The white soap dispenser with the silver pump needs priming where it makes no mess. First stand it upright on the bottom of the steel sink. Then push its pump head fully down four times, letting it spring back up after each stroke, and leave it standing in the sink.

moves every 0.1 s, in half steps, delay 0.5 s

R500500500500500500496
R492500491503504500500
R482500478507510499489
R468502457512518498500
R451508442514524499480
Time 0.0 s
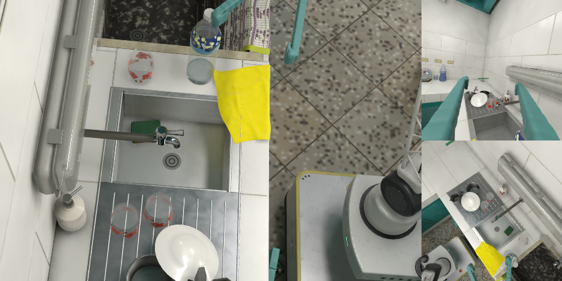C563 R565853503453507412412499547190e685802498

R437514428517528499500
R429522424517532496482
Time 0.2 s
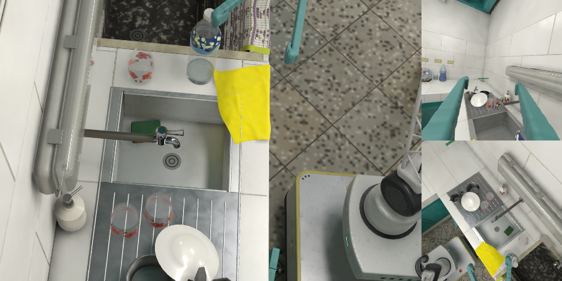C563 R564853503453507412412499547190e685802498

R427526422516532497500
R427530425513530497491
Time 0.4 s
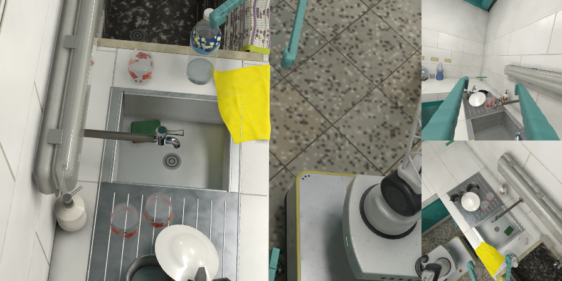C563 R561853499448511415415498552188e689800491

R428532430512526496500
R432532431509524495500
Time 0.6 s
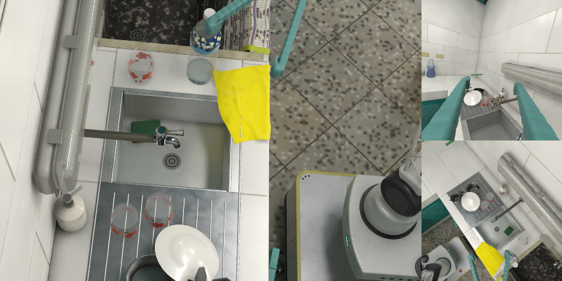C563 R554855492440515421420495559171e695798481

R436532436507522497491
R440532438506520495500
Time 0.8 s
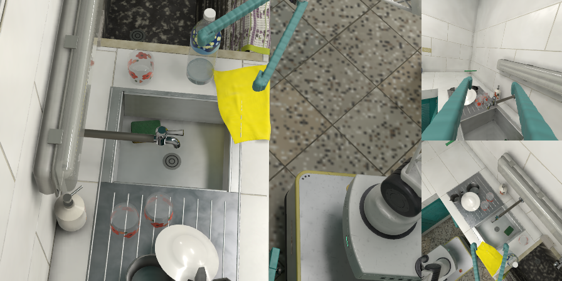C563 R548857485435518427425493565162e698797476

R441532442506520495487
R442530444505518496500
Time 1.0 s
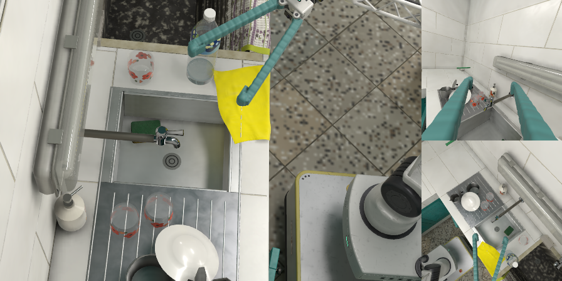C563 R538861475427522435432490573153e707796464

R445530444503518495500
R442530444501516494491
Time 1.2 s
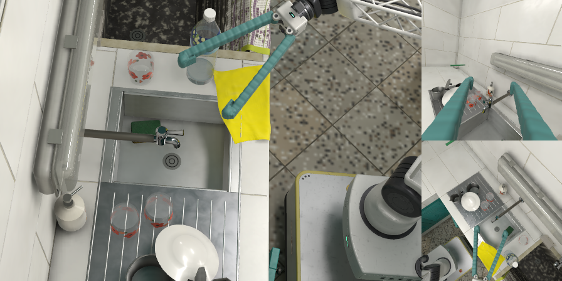C563 R531864469423525441438490577149e711796460

R445528444501516494500
R443532448501518494500
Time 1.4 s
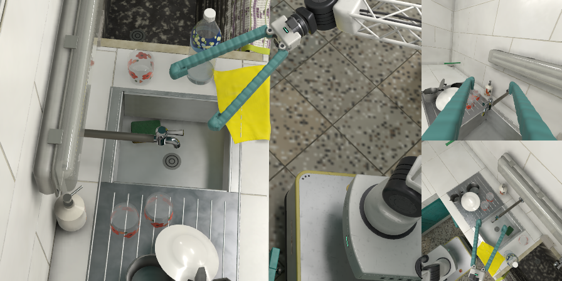C563 R525868462420527447443489581140e714796458

R445530447501518494494
R443532448501516494500
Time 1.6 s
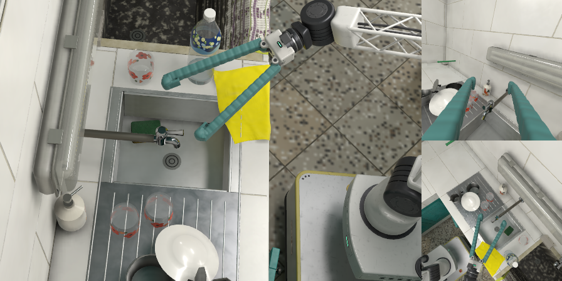C563 R520870458418528451446489584136e715796458

R443532448499516493500
R443536448498518491500
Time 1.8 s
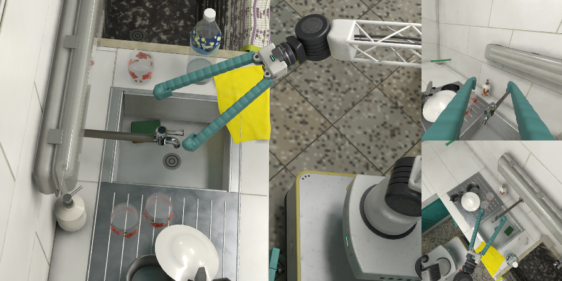C563 R513874451415531457452490587127e716796458

R445536447500520490500
R445538447500520490500
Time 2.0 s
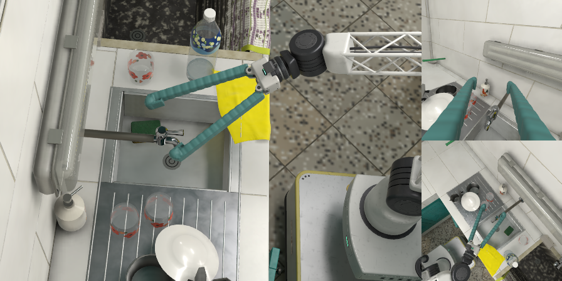C563 R508876447414532461457491590125e716796458

R446540446498520488500
R446546446497520487500
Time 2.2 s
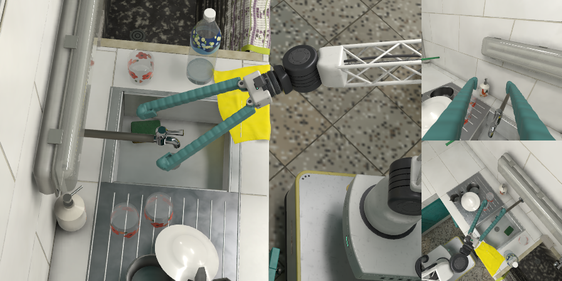C563 R502880441412535467462492592121e714796459

R448548444497522487500
R446550443497522484500
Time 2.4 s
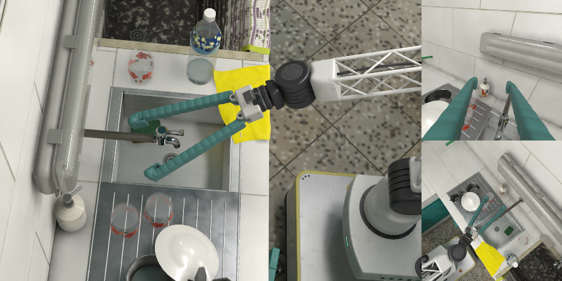C563 R494885434411539475470493595121e707796459

R449550443496524483500
R455552447496524483500
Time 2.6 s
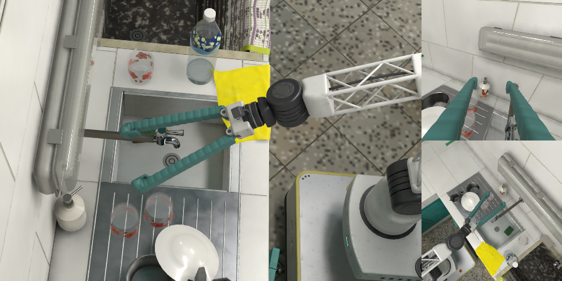C563 R490888430411541480476494597121e705796459

R462544456497520487500
R472534469497514490500
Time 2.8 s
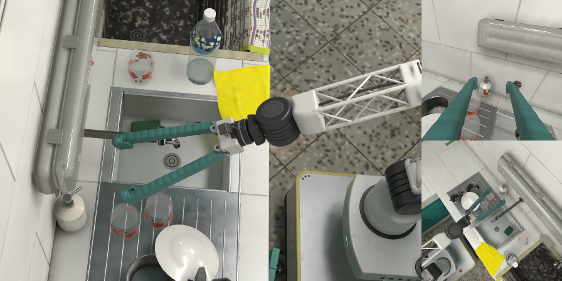C563 R484893424412546487484496599121e697796457

R485520481498508494500
R494508492
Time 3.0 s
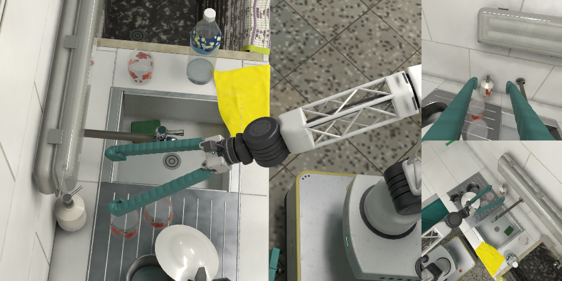C563 R479899418414551494492498600121e688798453

hold
hold
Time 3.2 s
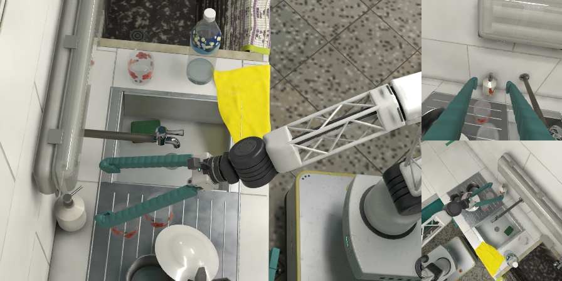C563 R473905412419558503503499600121e674800446

hold
R484514503
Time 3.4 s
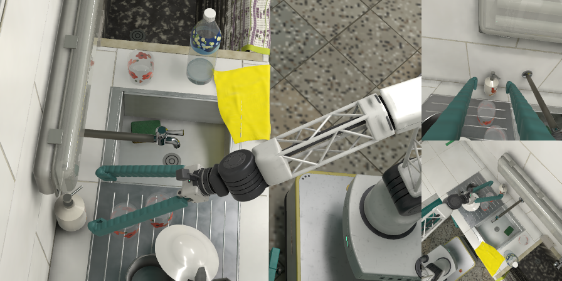C563 R471908409421560506507500600121e670802444

R470530504500500500495
R451552506
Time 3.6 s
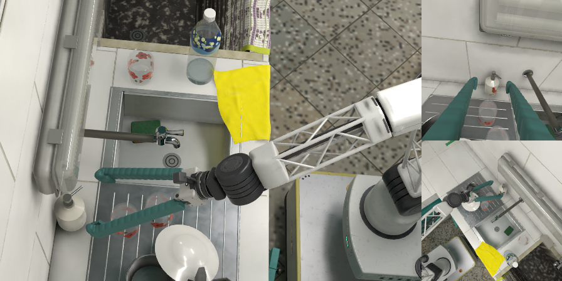C563 R471908409421560506507500600121e670802443

R444560507500500500485
R438570509
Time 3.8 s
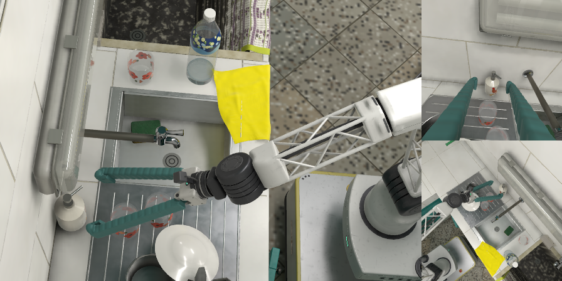C563 R471908409420560505507500600121e670802443

R442564508500500503486
R454550504
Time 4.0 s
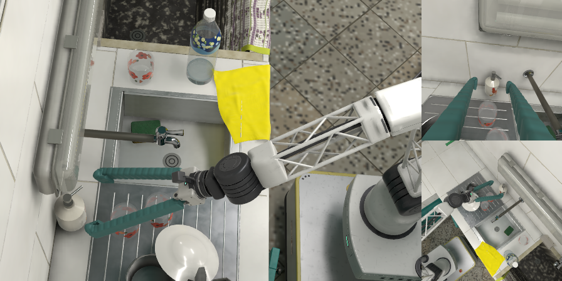C563 R468911410421561505507500600121e666803443

R471536503501500502493
R481522502
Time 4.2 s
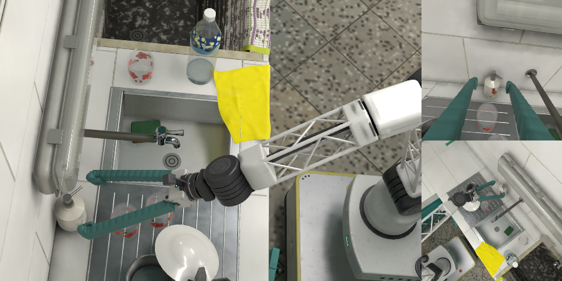C563 R462918410421561505507500600113e659805441

R487516500
R493508501
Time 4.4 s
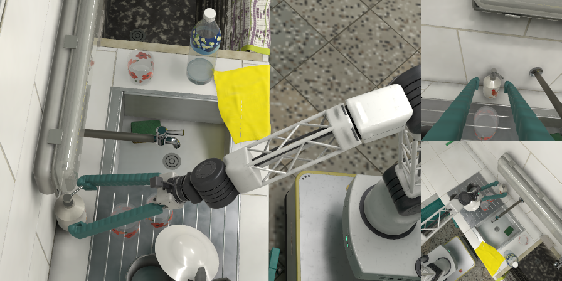C563 R456925411421561505507500600101e652808440

hold
hold
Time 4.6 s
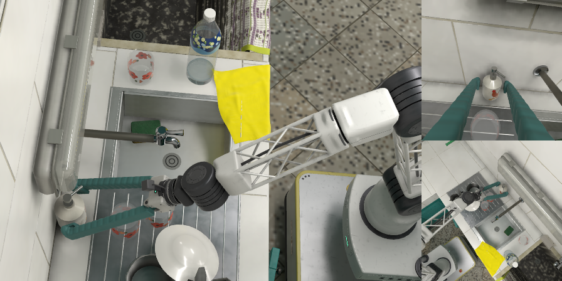C563 R453928411421560505507500600097e649809439

R501498502500500500460
R501498502500500500460
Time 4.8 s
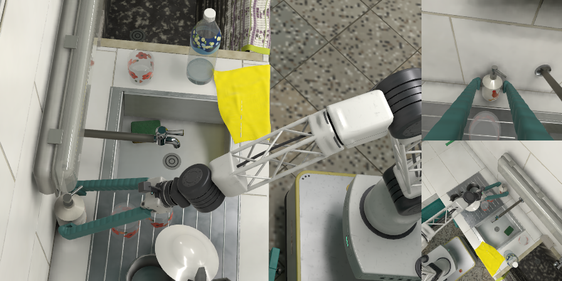C563 R451931411421560506507500600094e646810439

R500498500500500500460
R500500500
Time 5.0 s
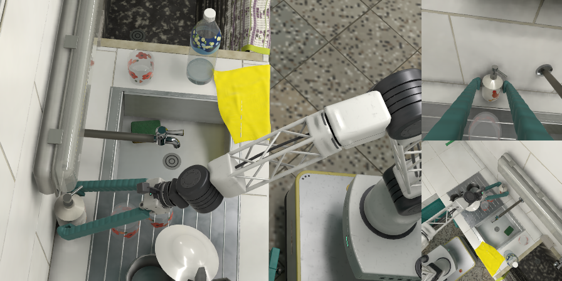C563 R450931411420560506507500600094e645811438

hold
R500500500498500501460
R500500500498500501460
R500500500500500500490
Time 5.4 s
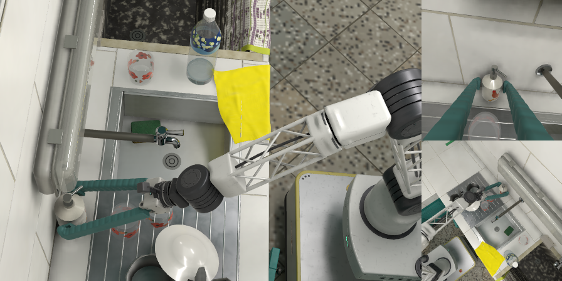C563 R451931412420560506507500600094e645811438

R500500500499500498490
R500500500499500498490
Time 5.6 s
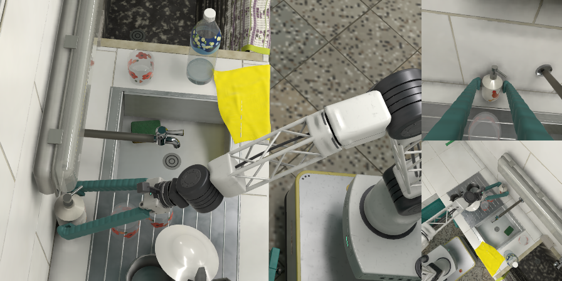C563 R451931412420560506507500600090e645811438

R500496500
R503480500500502500500
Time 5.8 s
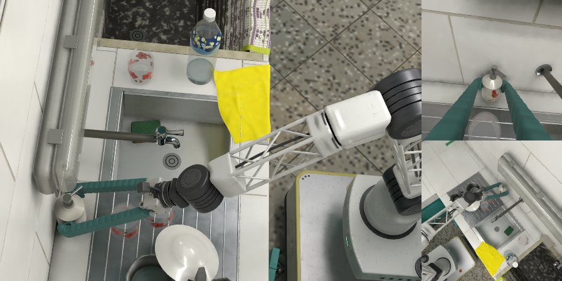C563 R451931412420560505507500600081e645811439

R507460502
R516436507500504500500
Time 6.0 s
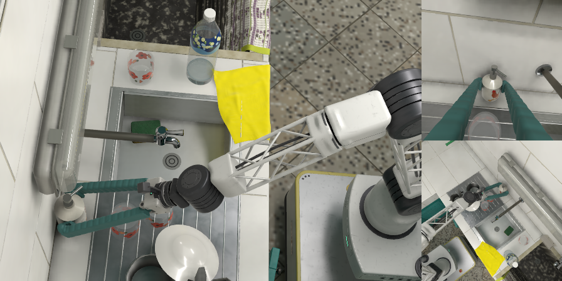C563 R451931412420560506507500600080e645811438

R523426512500504500500
R524434511498506501500
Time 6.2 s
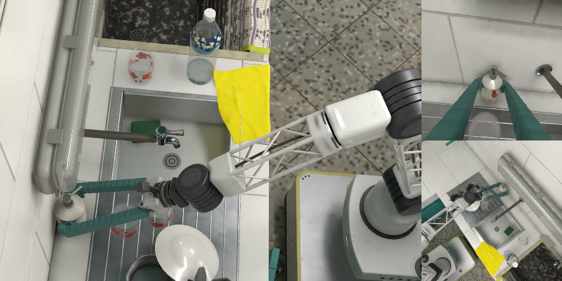C563 R450931412420560505507500600080e645811439

R522454511
R511478507
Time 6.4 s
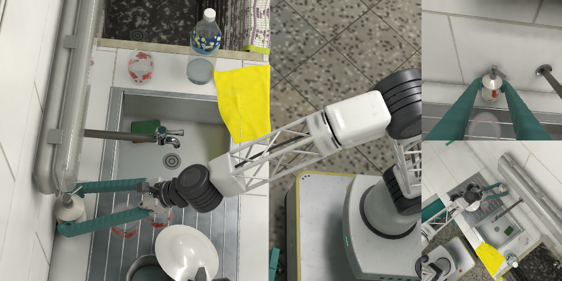C563 R451929412421560506508500600080e647810439

hold
hold
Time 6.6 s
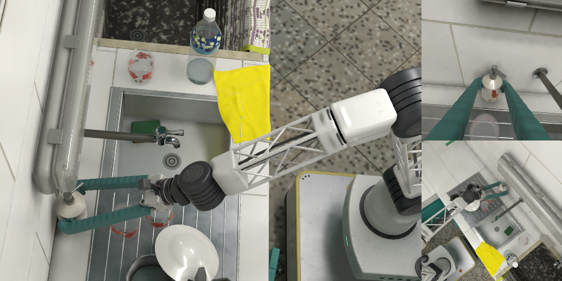C563 R453922413421561507509500600080e651808440

hold
hold
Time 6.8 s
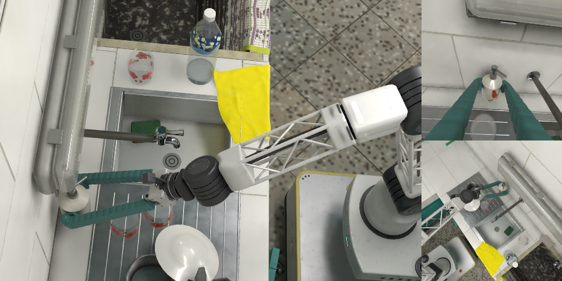C563 R455916414421561508511501599080e655807441

R511478504500506500500
R523456510500510500500
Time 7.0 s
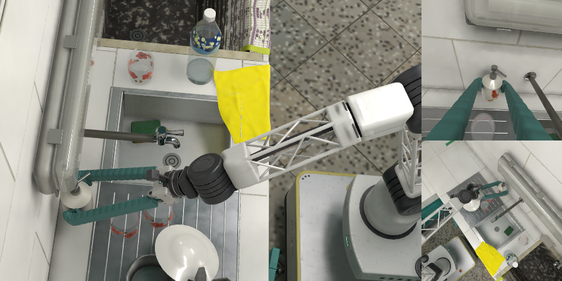C563 R456914414421560508511501599080e655806441

R544438513500516500500
R562436520500520500500
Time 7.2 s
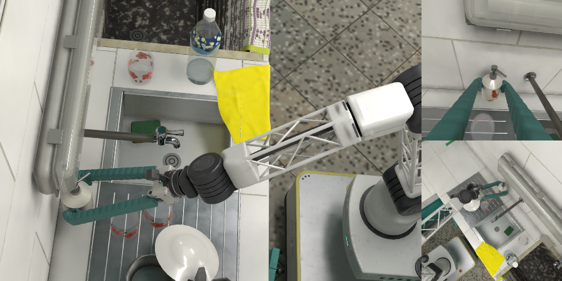C563 R456914414421560509511500599080e655806441

R584442525501524502500
R598454526500526500500
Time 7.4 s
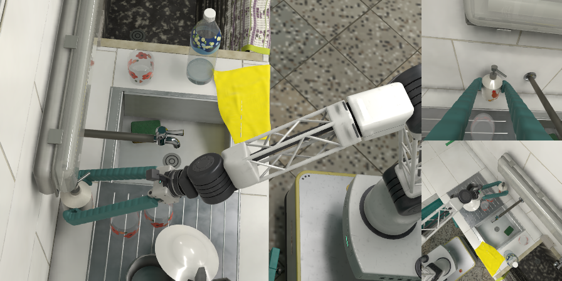C563 R456914415421560509512500599080e656806441

R605470526502526499500
R608482526500524497500
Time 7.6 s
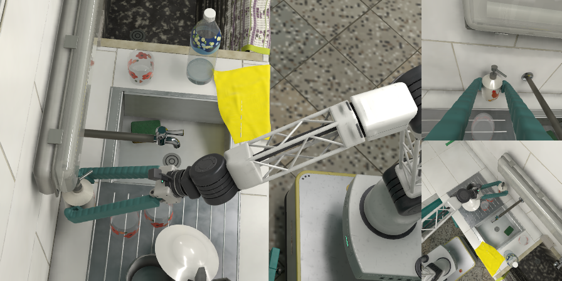C563 R458910415421560512515500599080e658806441

R609490528500522497500
R611496529500522497500
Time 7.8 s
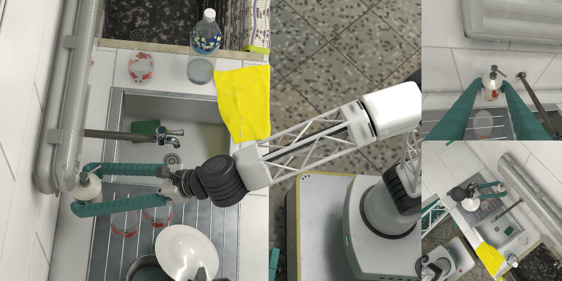C563 R467902418422560519524500597080e667803441

R609502533500522497500
R607510534500520497500
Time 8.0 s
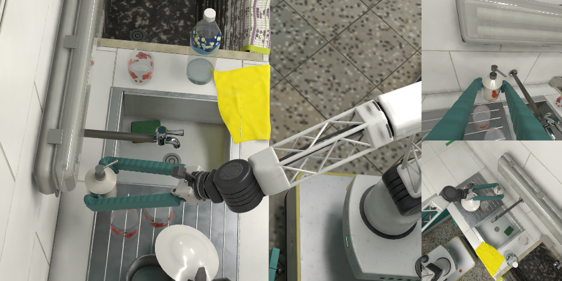C563 R475899420423559524531501595080e670802441

R605520539500518497500
R603526545500518497500
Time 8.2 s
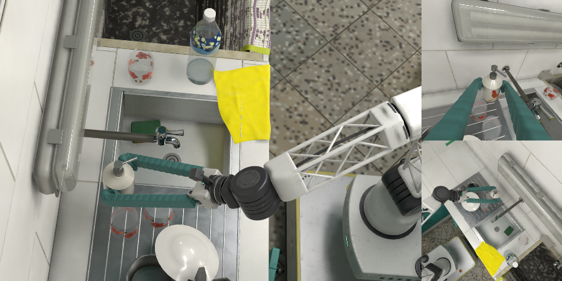C563 R486897422426559531539500592080e677800442

R595536552499516496500
R586544556497514497500
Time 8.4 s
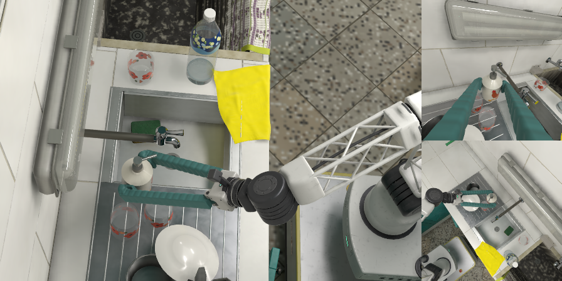C563 R500896426429559538547500588080e687798444

R575554565497510497500
R564560570500508497500
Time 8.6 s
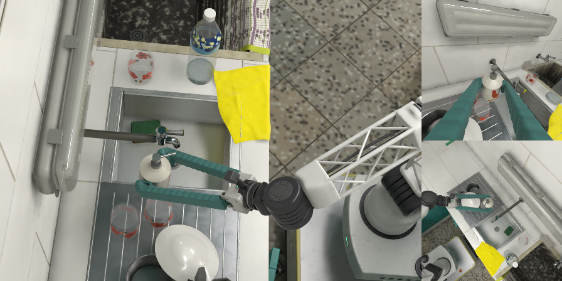C563 R512898430431559542553500585080e693797447

R550566575499508496500
R539570577499508496500
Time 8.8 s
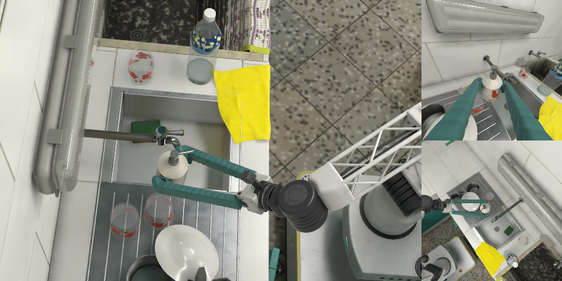C563 R520900433433559545556500583080e695797448

R527574578500510497500
R515574576502512499500
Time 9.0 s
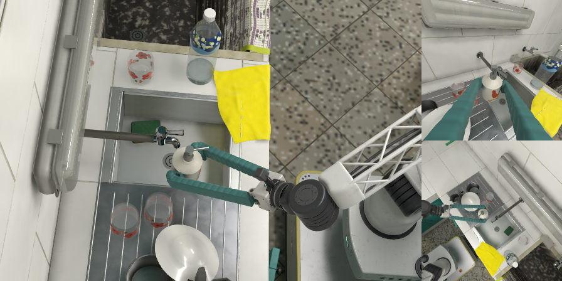C563 R531906441435559548560501580080e703796453

R500576577500516497500
R489578578500520497500
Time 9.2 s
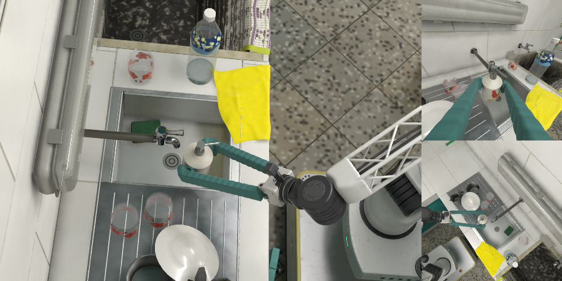C563 R537913448436559549562501579080e706796455

R477576577502522499500
R469572576503526500500
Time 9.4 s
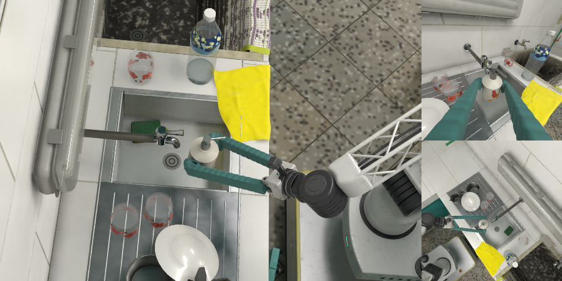C563 R541921457438560550564501577080e706796455

R463570576502528499500
R462570574500528500500
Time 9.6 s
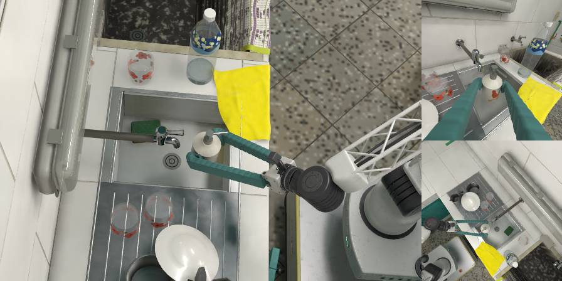C563 R542927463439560552566501575080e705796455

R466572563501524502500
R472574548503518503500
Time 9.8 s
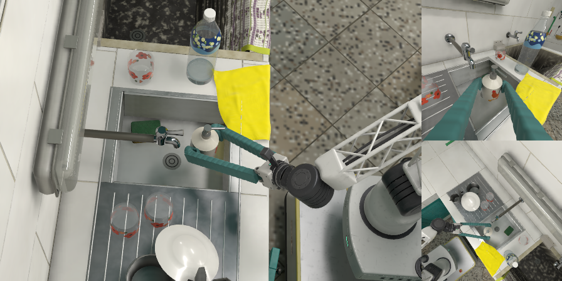C563 R541935471444561556571501571080e697796452

R483564529501512502500
R491550515500506500500
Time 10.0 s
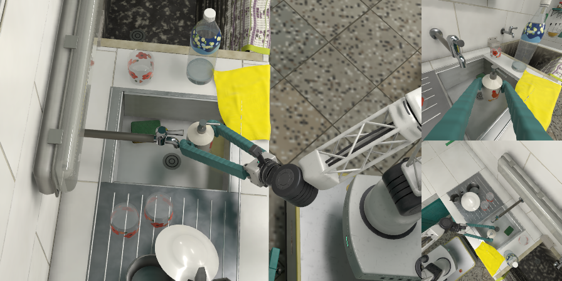C563 R537945482451561562578500562080e679799447

R498534504
R498522501500500500500
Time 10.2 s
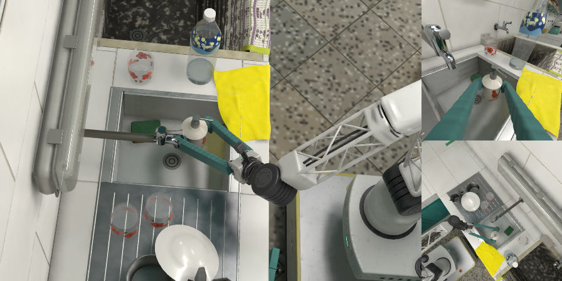C563 R534951488456561566583500556080e673801446

R500510500
hold
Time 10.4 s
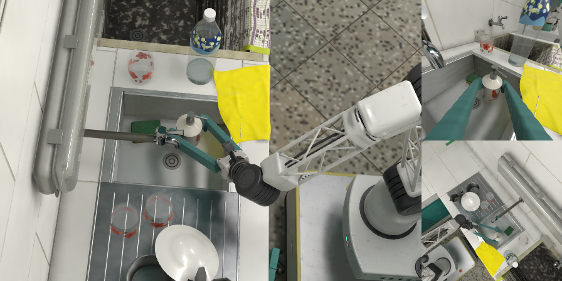C563 R531961494461560570587500548080e657806444

hold
R500504500500500500535
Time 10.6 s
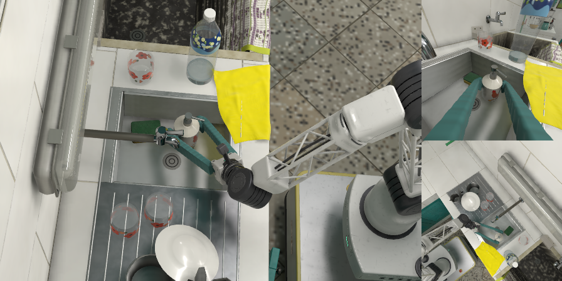C563 R530965495462560570588500547080e654807443

hold
hold
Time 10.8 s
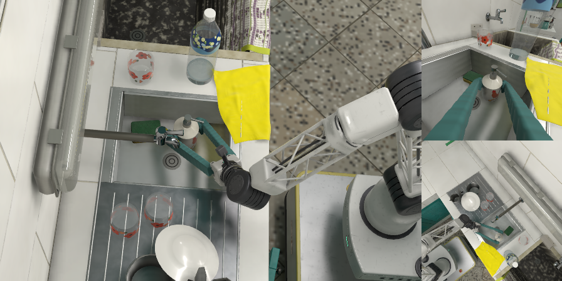C563 R530968496462560571588500547080e652808442

hold
hold
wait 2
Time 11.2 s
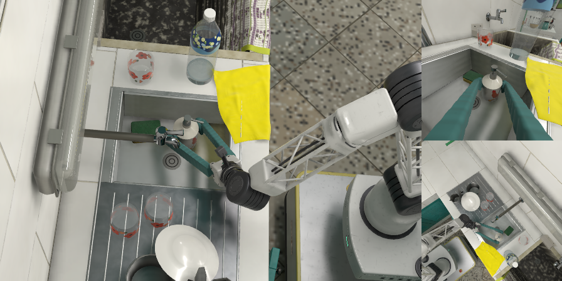C563 R530968495462560571588500547080e652808442

hold
hold
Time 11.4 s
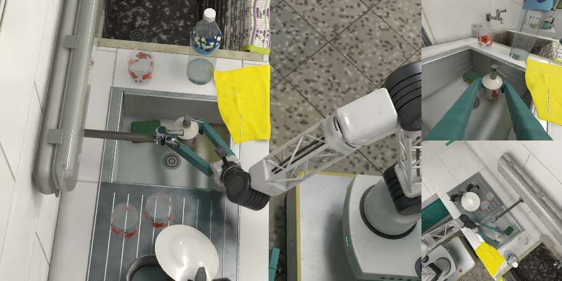C563 R530968495462560571588500547083e651808442

hold
R500496500
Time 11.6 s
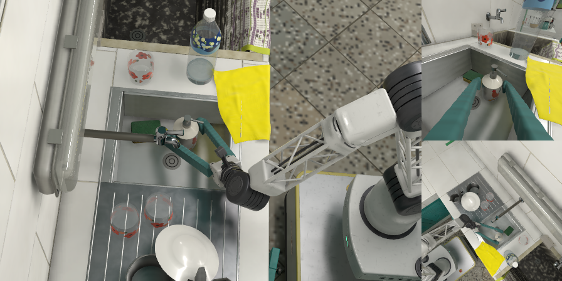C563 R530968496462560571588500547099e651808442

R500478500
R500456500500500500460
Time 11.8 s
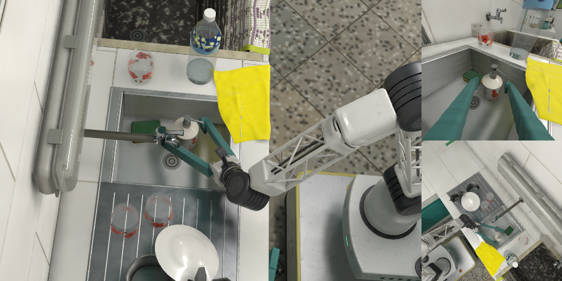C563 R530968496462560571588500547115e651808442

R500430500501500502500
R500414500501500502460
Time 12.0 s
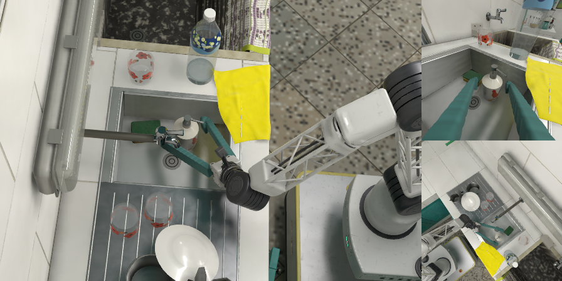C563 R530968495462560571588500547115e651808442

R500404500503500503500
R498406501
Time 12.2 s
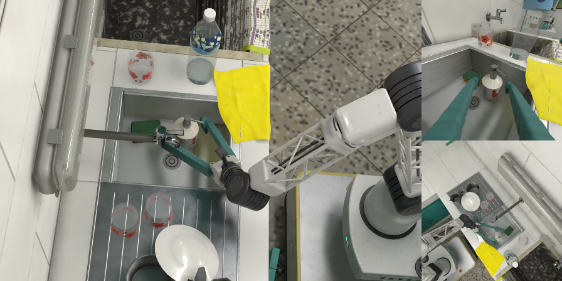C563 R530966495462560571588500547115e652807443

R498420501504500502460
R500438500504502502460
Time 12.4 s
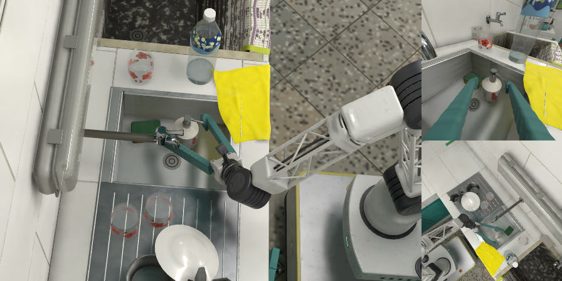C563 R530960495462560571588500547115e657805444

R500458500504502502460
R500474500503500500460
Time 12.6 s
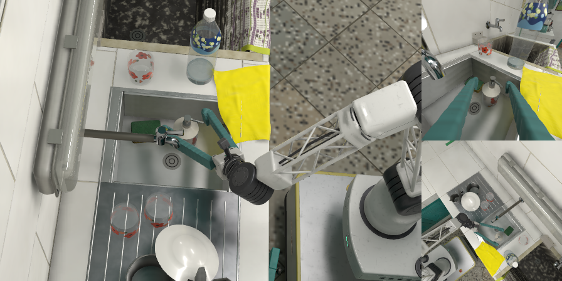C563 R530949495462559571588500547110e665803446

R498488501503500500460
R500496500501500502460
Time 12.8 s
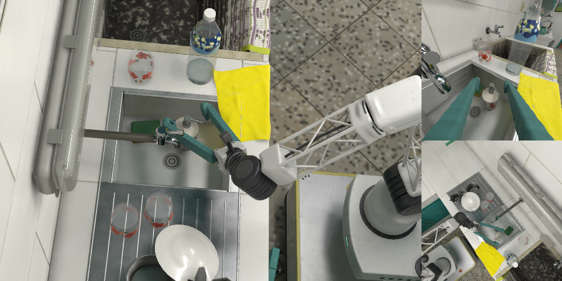C563 R530942495462559571588501547098e668802447

R499502498501500502460
R500500500500500500460
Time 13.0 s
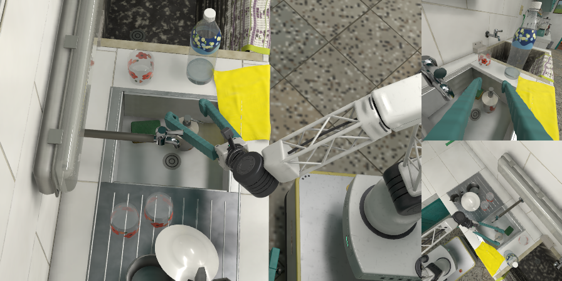C563 R530935495462558572588500547076e672801447

R498502501500500500461
hold
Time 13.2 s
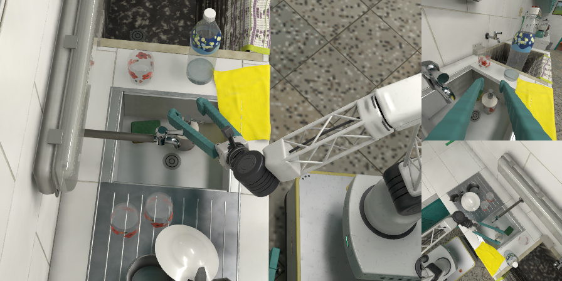C563 R530934496462558572588500547058e673801448

R500500500
hold
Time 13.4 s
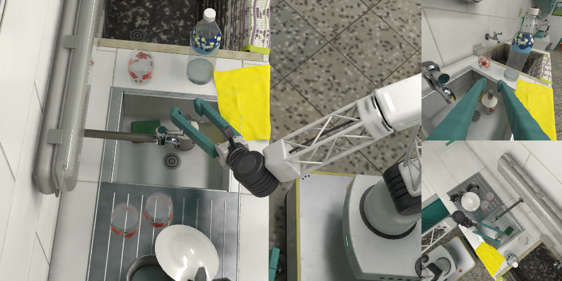C563 R530934495462557572588500547040e673801447

hold
hold
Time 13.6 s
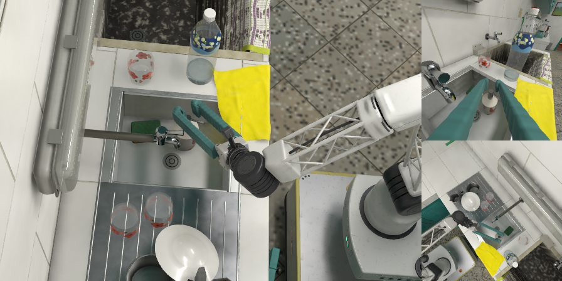C563 R530934496462558572588500547026e672801447

R500520500
R500542500
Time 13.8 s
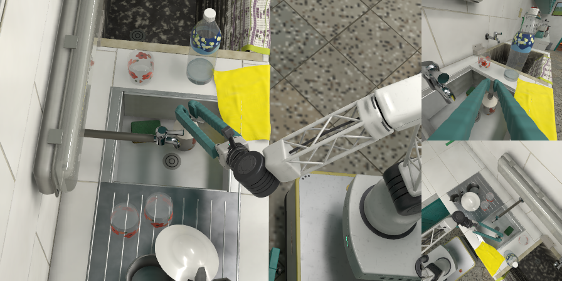C563 R530934496462557572588500547004e673801447

R500550500
R503542500
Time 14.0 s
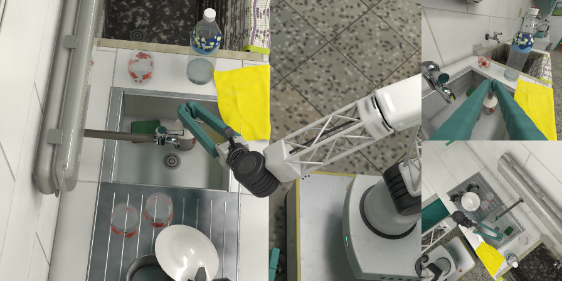C563 R530934496462557572588500547000e673801447

R501536502
hold
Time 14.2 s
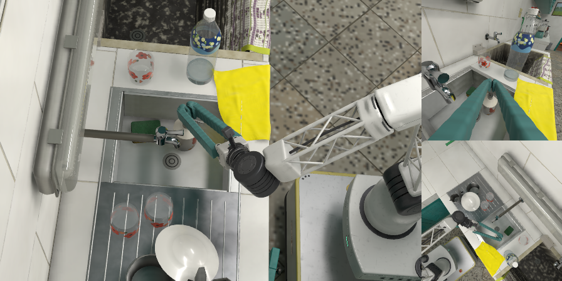C563 R530934496462557572588500547000e673801447

R501510502
R501492502499500498500
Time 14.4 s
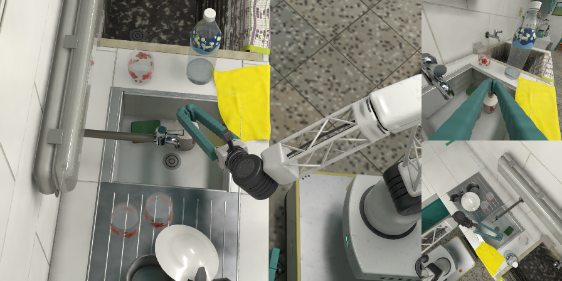C563 R530940496461557573588501547000e669802446

R501476502
R501470502
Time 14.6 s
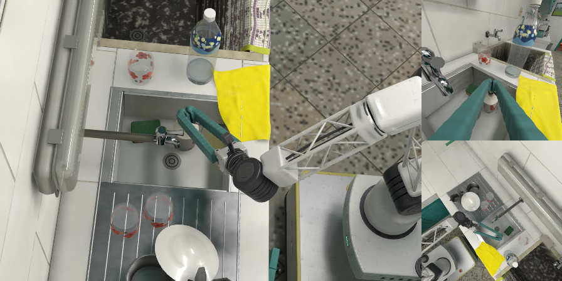C563 R530941496461556573588501547000e668802446

R503476500
hold
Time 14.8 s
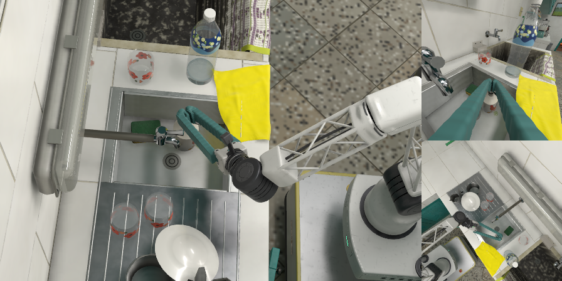C563 R530941496461557573588500547000e668802446

R500514500
R498534501
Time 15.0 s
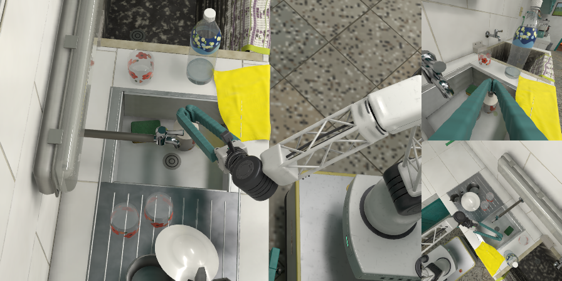C563 R530938496462557572588500547000e670802447

R498542501
R500540500
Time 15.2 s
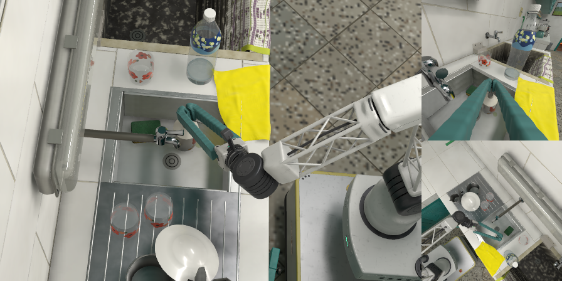C563 R530935496462558572588500547000e672801447

R500538500
hold
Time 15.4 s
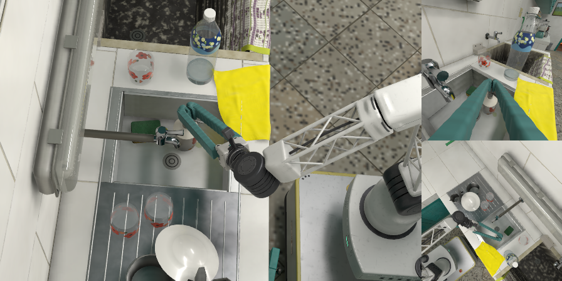C563 R530936496462557572588500547000e672801447

R501510502
R501492502
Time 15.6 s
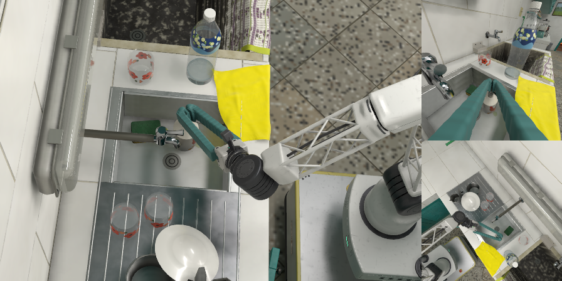C563 R530940496461557573588500547000e669802446

R501476502
R501470502
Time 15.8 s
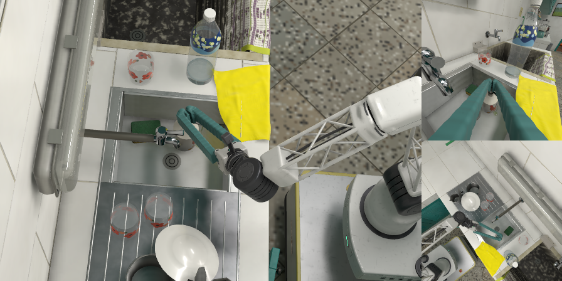C563 R530941496461556573588500547000e668802446

R501476502
R500488500
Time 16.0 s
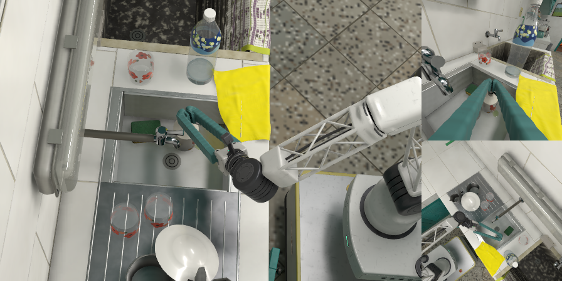C563 R530941496461557573588500547000e668802446

R499514498
R500534500
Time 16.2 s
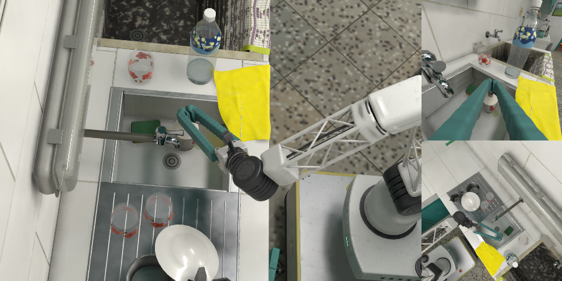C563 R530938496462557572588500547000e670802447

R500542500
R501540502
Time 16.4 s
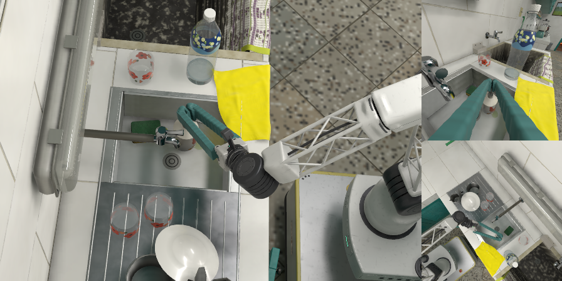C563 R530935496462558572588500547000e672801447

R501536502
hold
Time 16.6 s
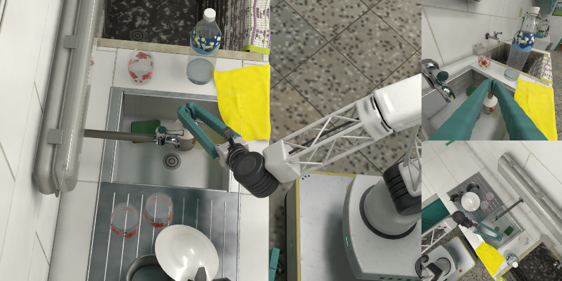C563 R530936495462558572588500547000e671801447

R501510502
R501492502
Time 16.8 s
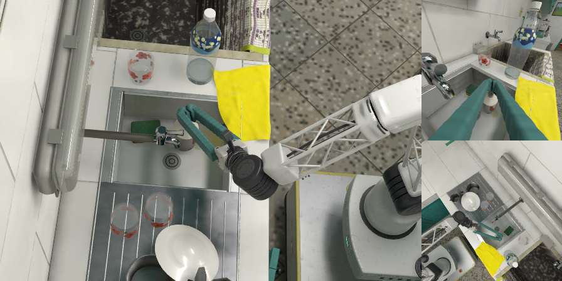C563 R530940495461557573588500547000e669802446

R501476502
R501470502
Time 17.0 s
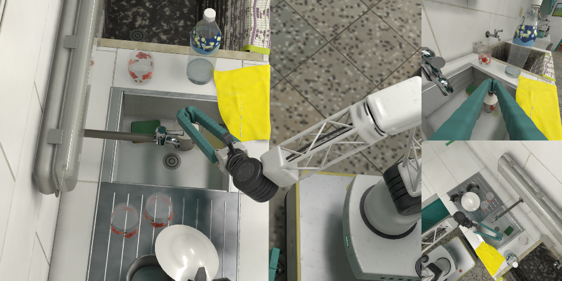C563 R530941495461556573588500547000e668802446

R501476502
R501488502
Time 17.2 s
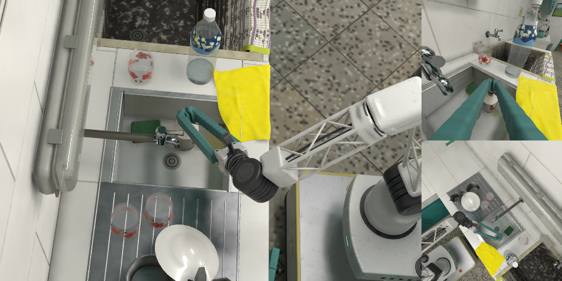C563 R530941495461557573588500547000e668802446

R500514500
R500534500
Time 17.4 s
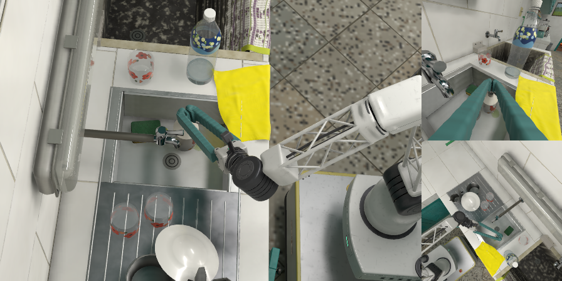C563 R530939495462557572588500547000e669802446

R500544500
R500542500
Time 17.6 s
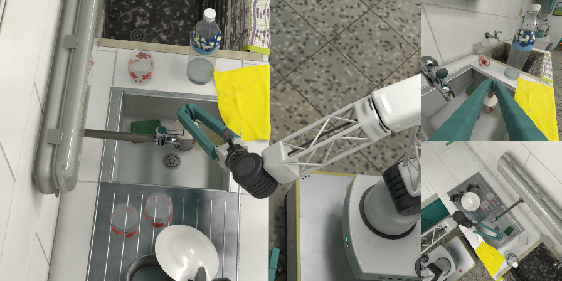C563 R530935496462558572588500547000e672801447

R500536500
R500528500
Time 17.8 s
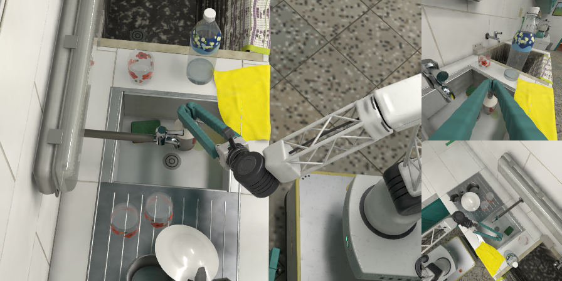C563 R530935496462558572588500547000e672801447

hold
R501528502
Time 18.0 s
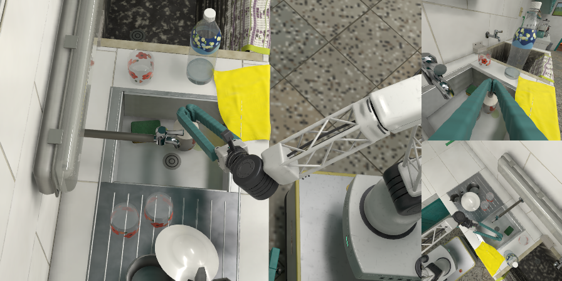C563 R530939496461557573588500547000e670801447

hold
hold
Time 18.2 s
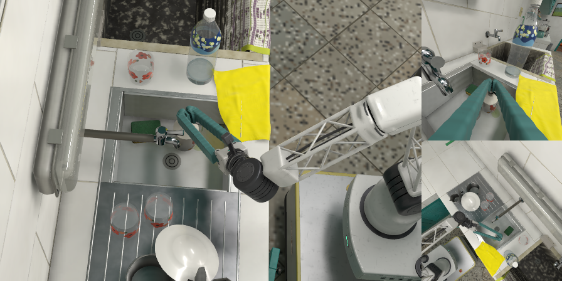C563 R530941496461556573588500547000e668802446

hold
hold
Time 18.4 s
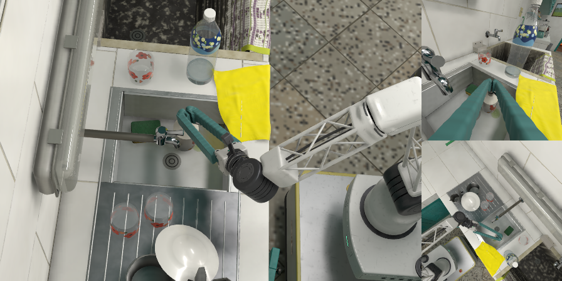C563 R530941496461556573588500547000e668802446

R501508502
R500488500
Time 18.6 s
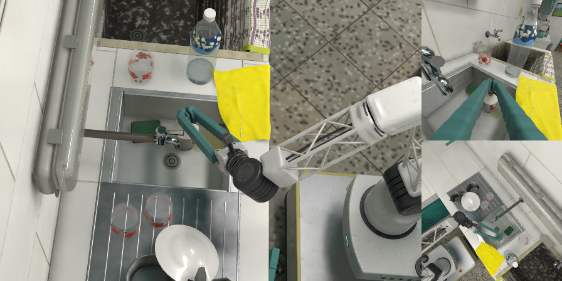C563 R530941496461556573588500547000e668802446

R503466497
R509452492500500500519
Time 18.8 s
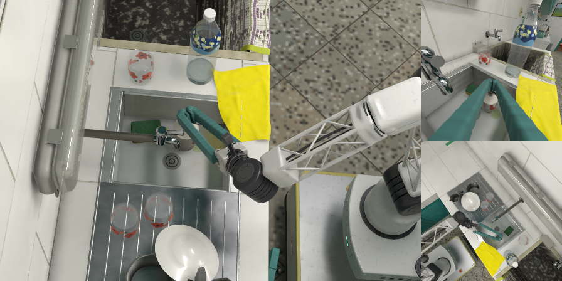C563 R530941496461556573588500547000e668802446

R524432478
R537420463500500500540
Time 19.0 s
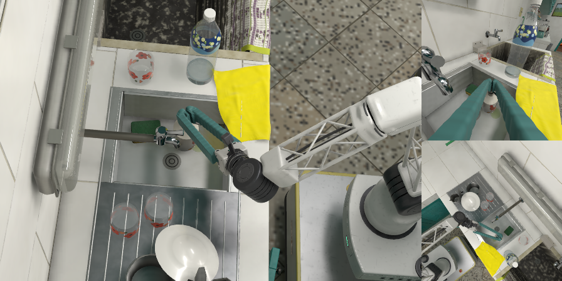C563 R530941496461557573588500547000e668802446

R549420453500500500540
R554424449500500500540
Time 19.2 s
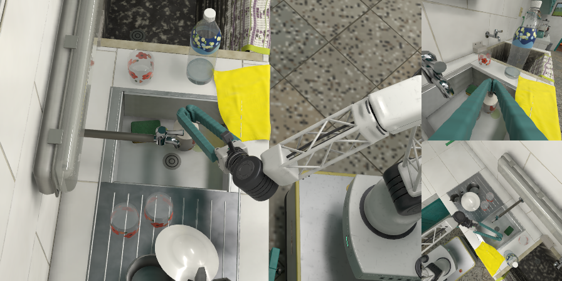C563 R530938495462557573588500547000e669802446

R552430450500502500540
R546440455500502500540
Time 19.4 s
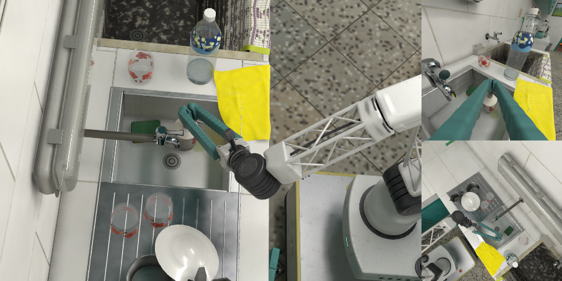C563 R532931493461557572588500547000e676800448

R534456465502502499540
R524470478499502498540
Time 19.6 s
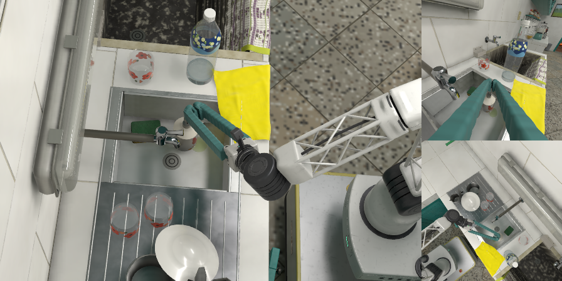C563 R536924489461557572588500547000e680799448

R510488490499500498540
R505496496500500500540
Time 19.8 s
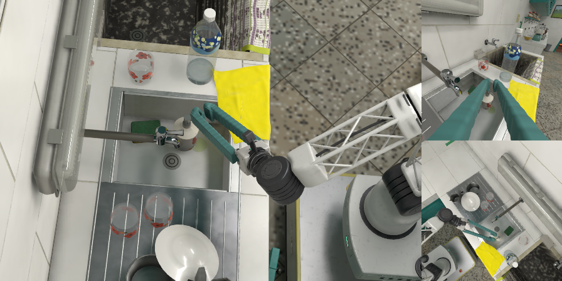C563 R543914482461557572588501547020e691797450

R500500500502500499534
R500500500
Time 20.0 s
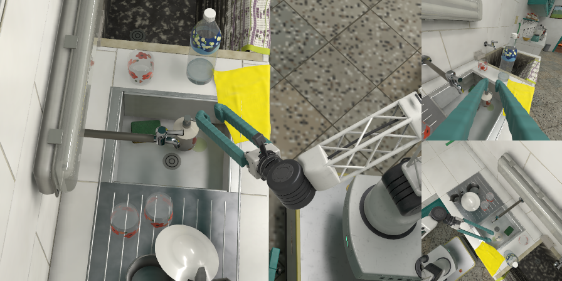C563 R546910479461557572588501547034e694797450

hold
hold
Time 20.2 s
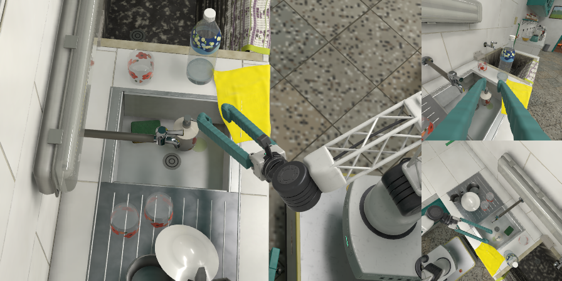C563 R548907477461558572588501547056e697797451

hold
hold
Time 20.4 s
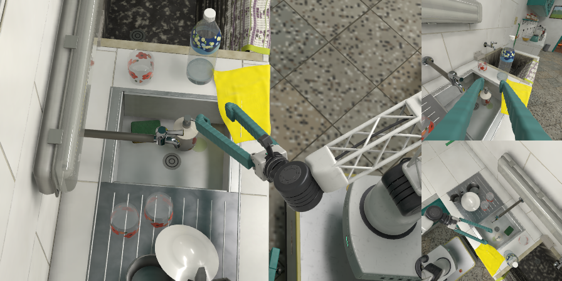C563 R548907477461557572588500547074e697797451

hold
hold
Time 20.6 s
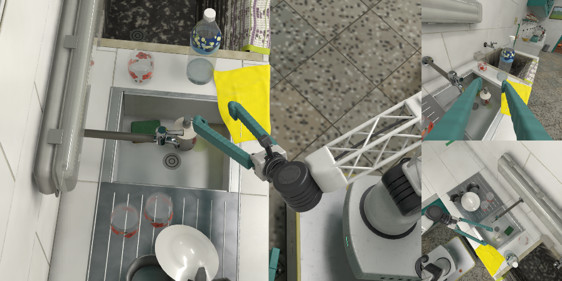C563 R548907477461557572588500547088e696797451

hold
hold
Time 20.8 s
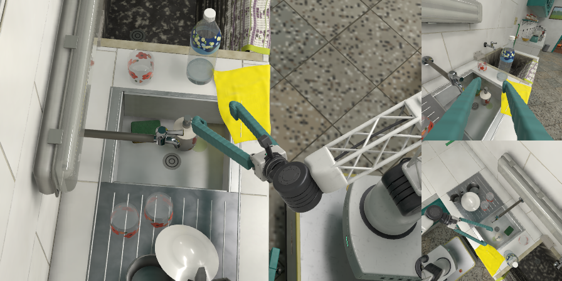C563 R548907477461557572588500547090e696797451

hold
hold
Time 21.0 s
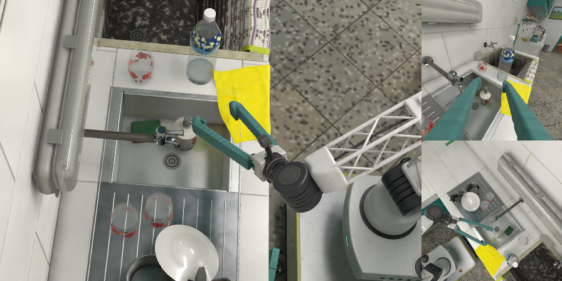C563 R548907477461557572588500547090e696797451

hold
hold
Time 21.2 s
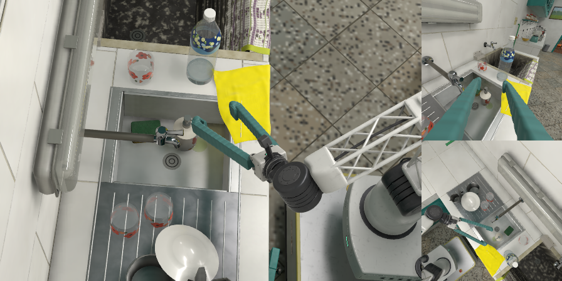C563 R548907477461557572588500547090e696797451

hold
hold
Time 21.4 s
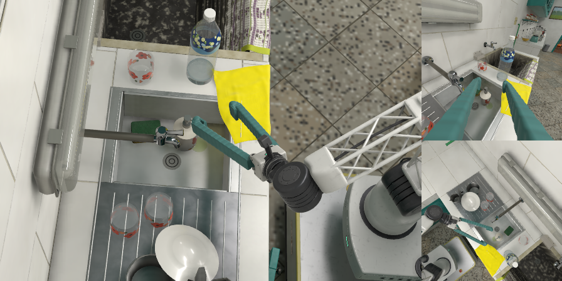C563 R548907477461557572588500547090e696797451

hold
hold
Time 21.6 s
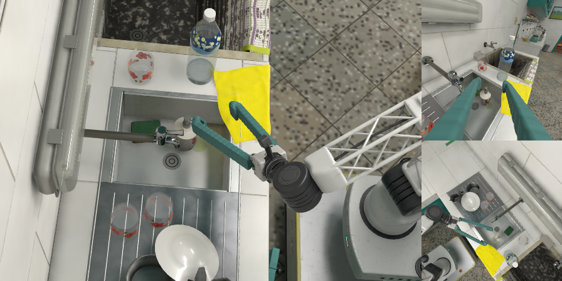C563 R548907477461557572588500547090e696797451

hold
hold
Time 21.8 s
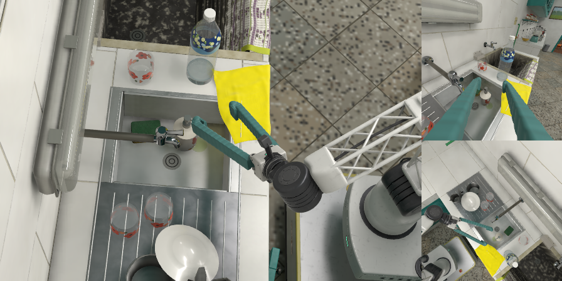C563 R548907477461557572588500547090e696797451

hold
hold
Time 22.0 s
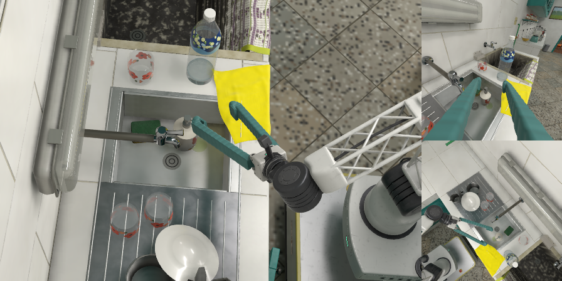C563 R548907477461557572588500547090e696797451

done
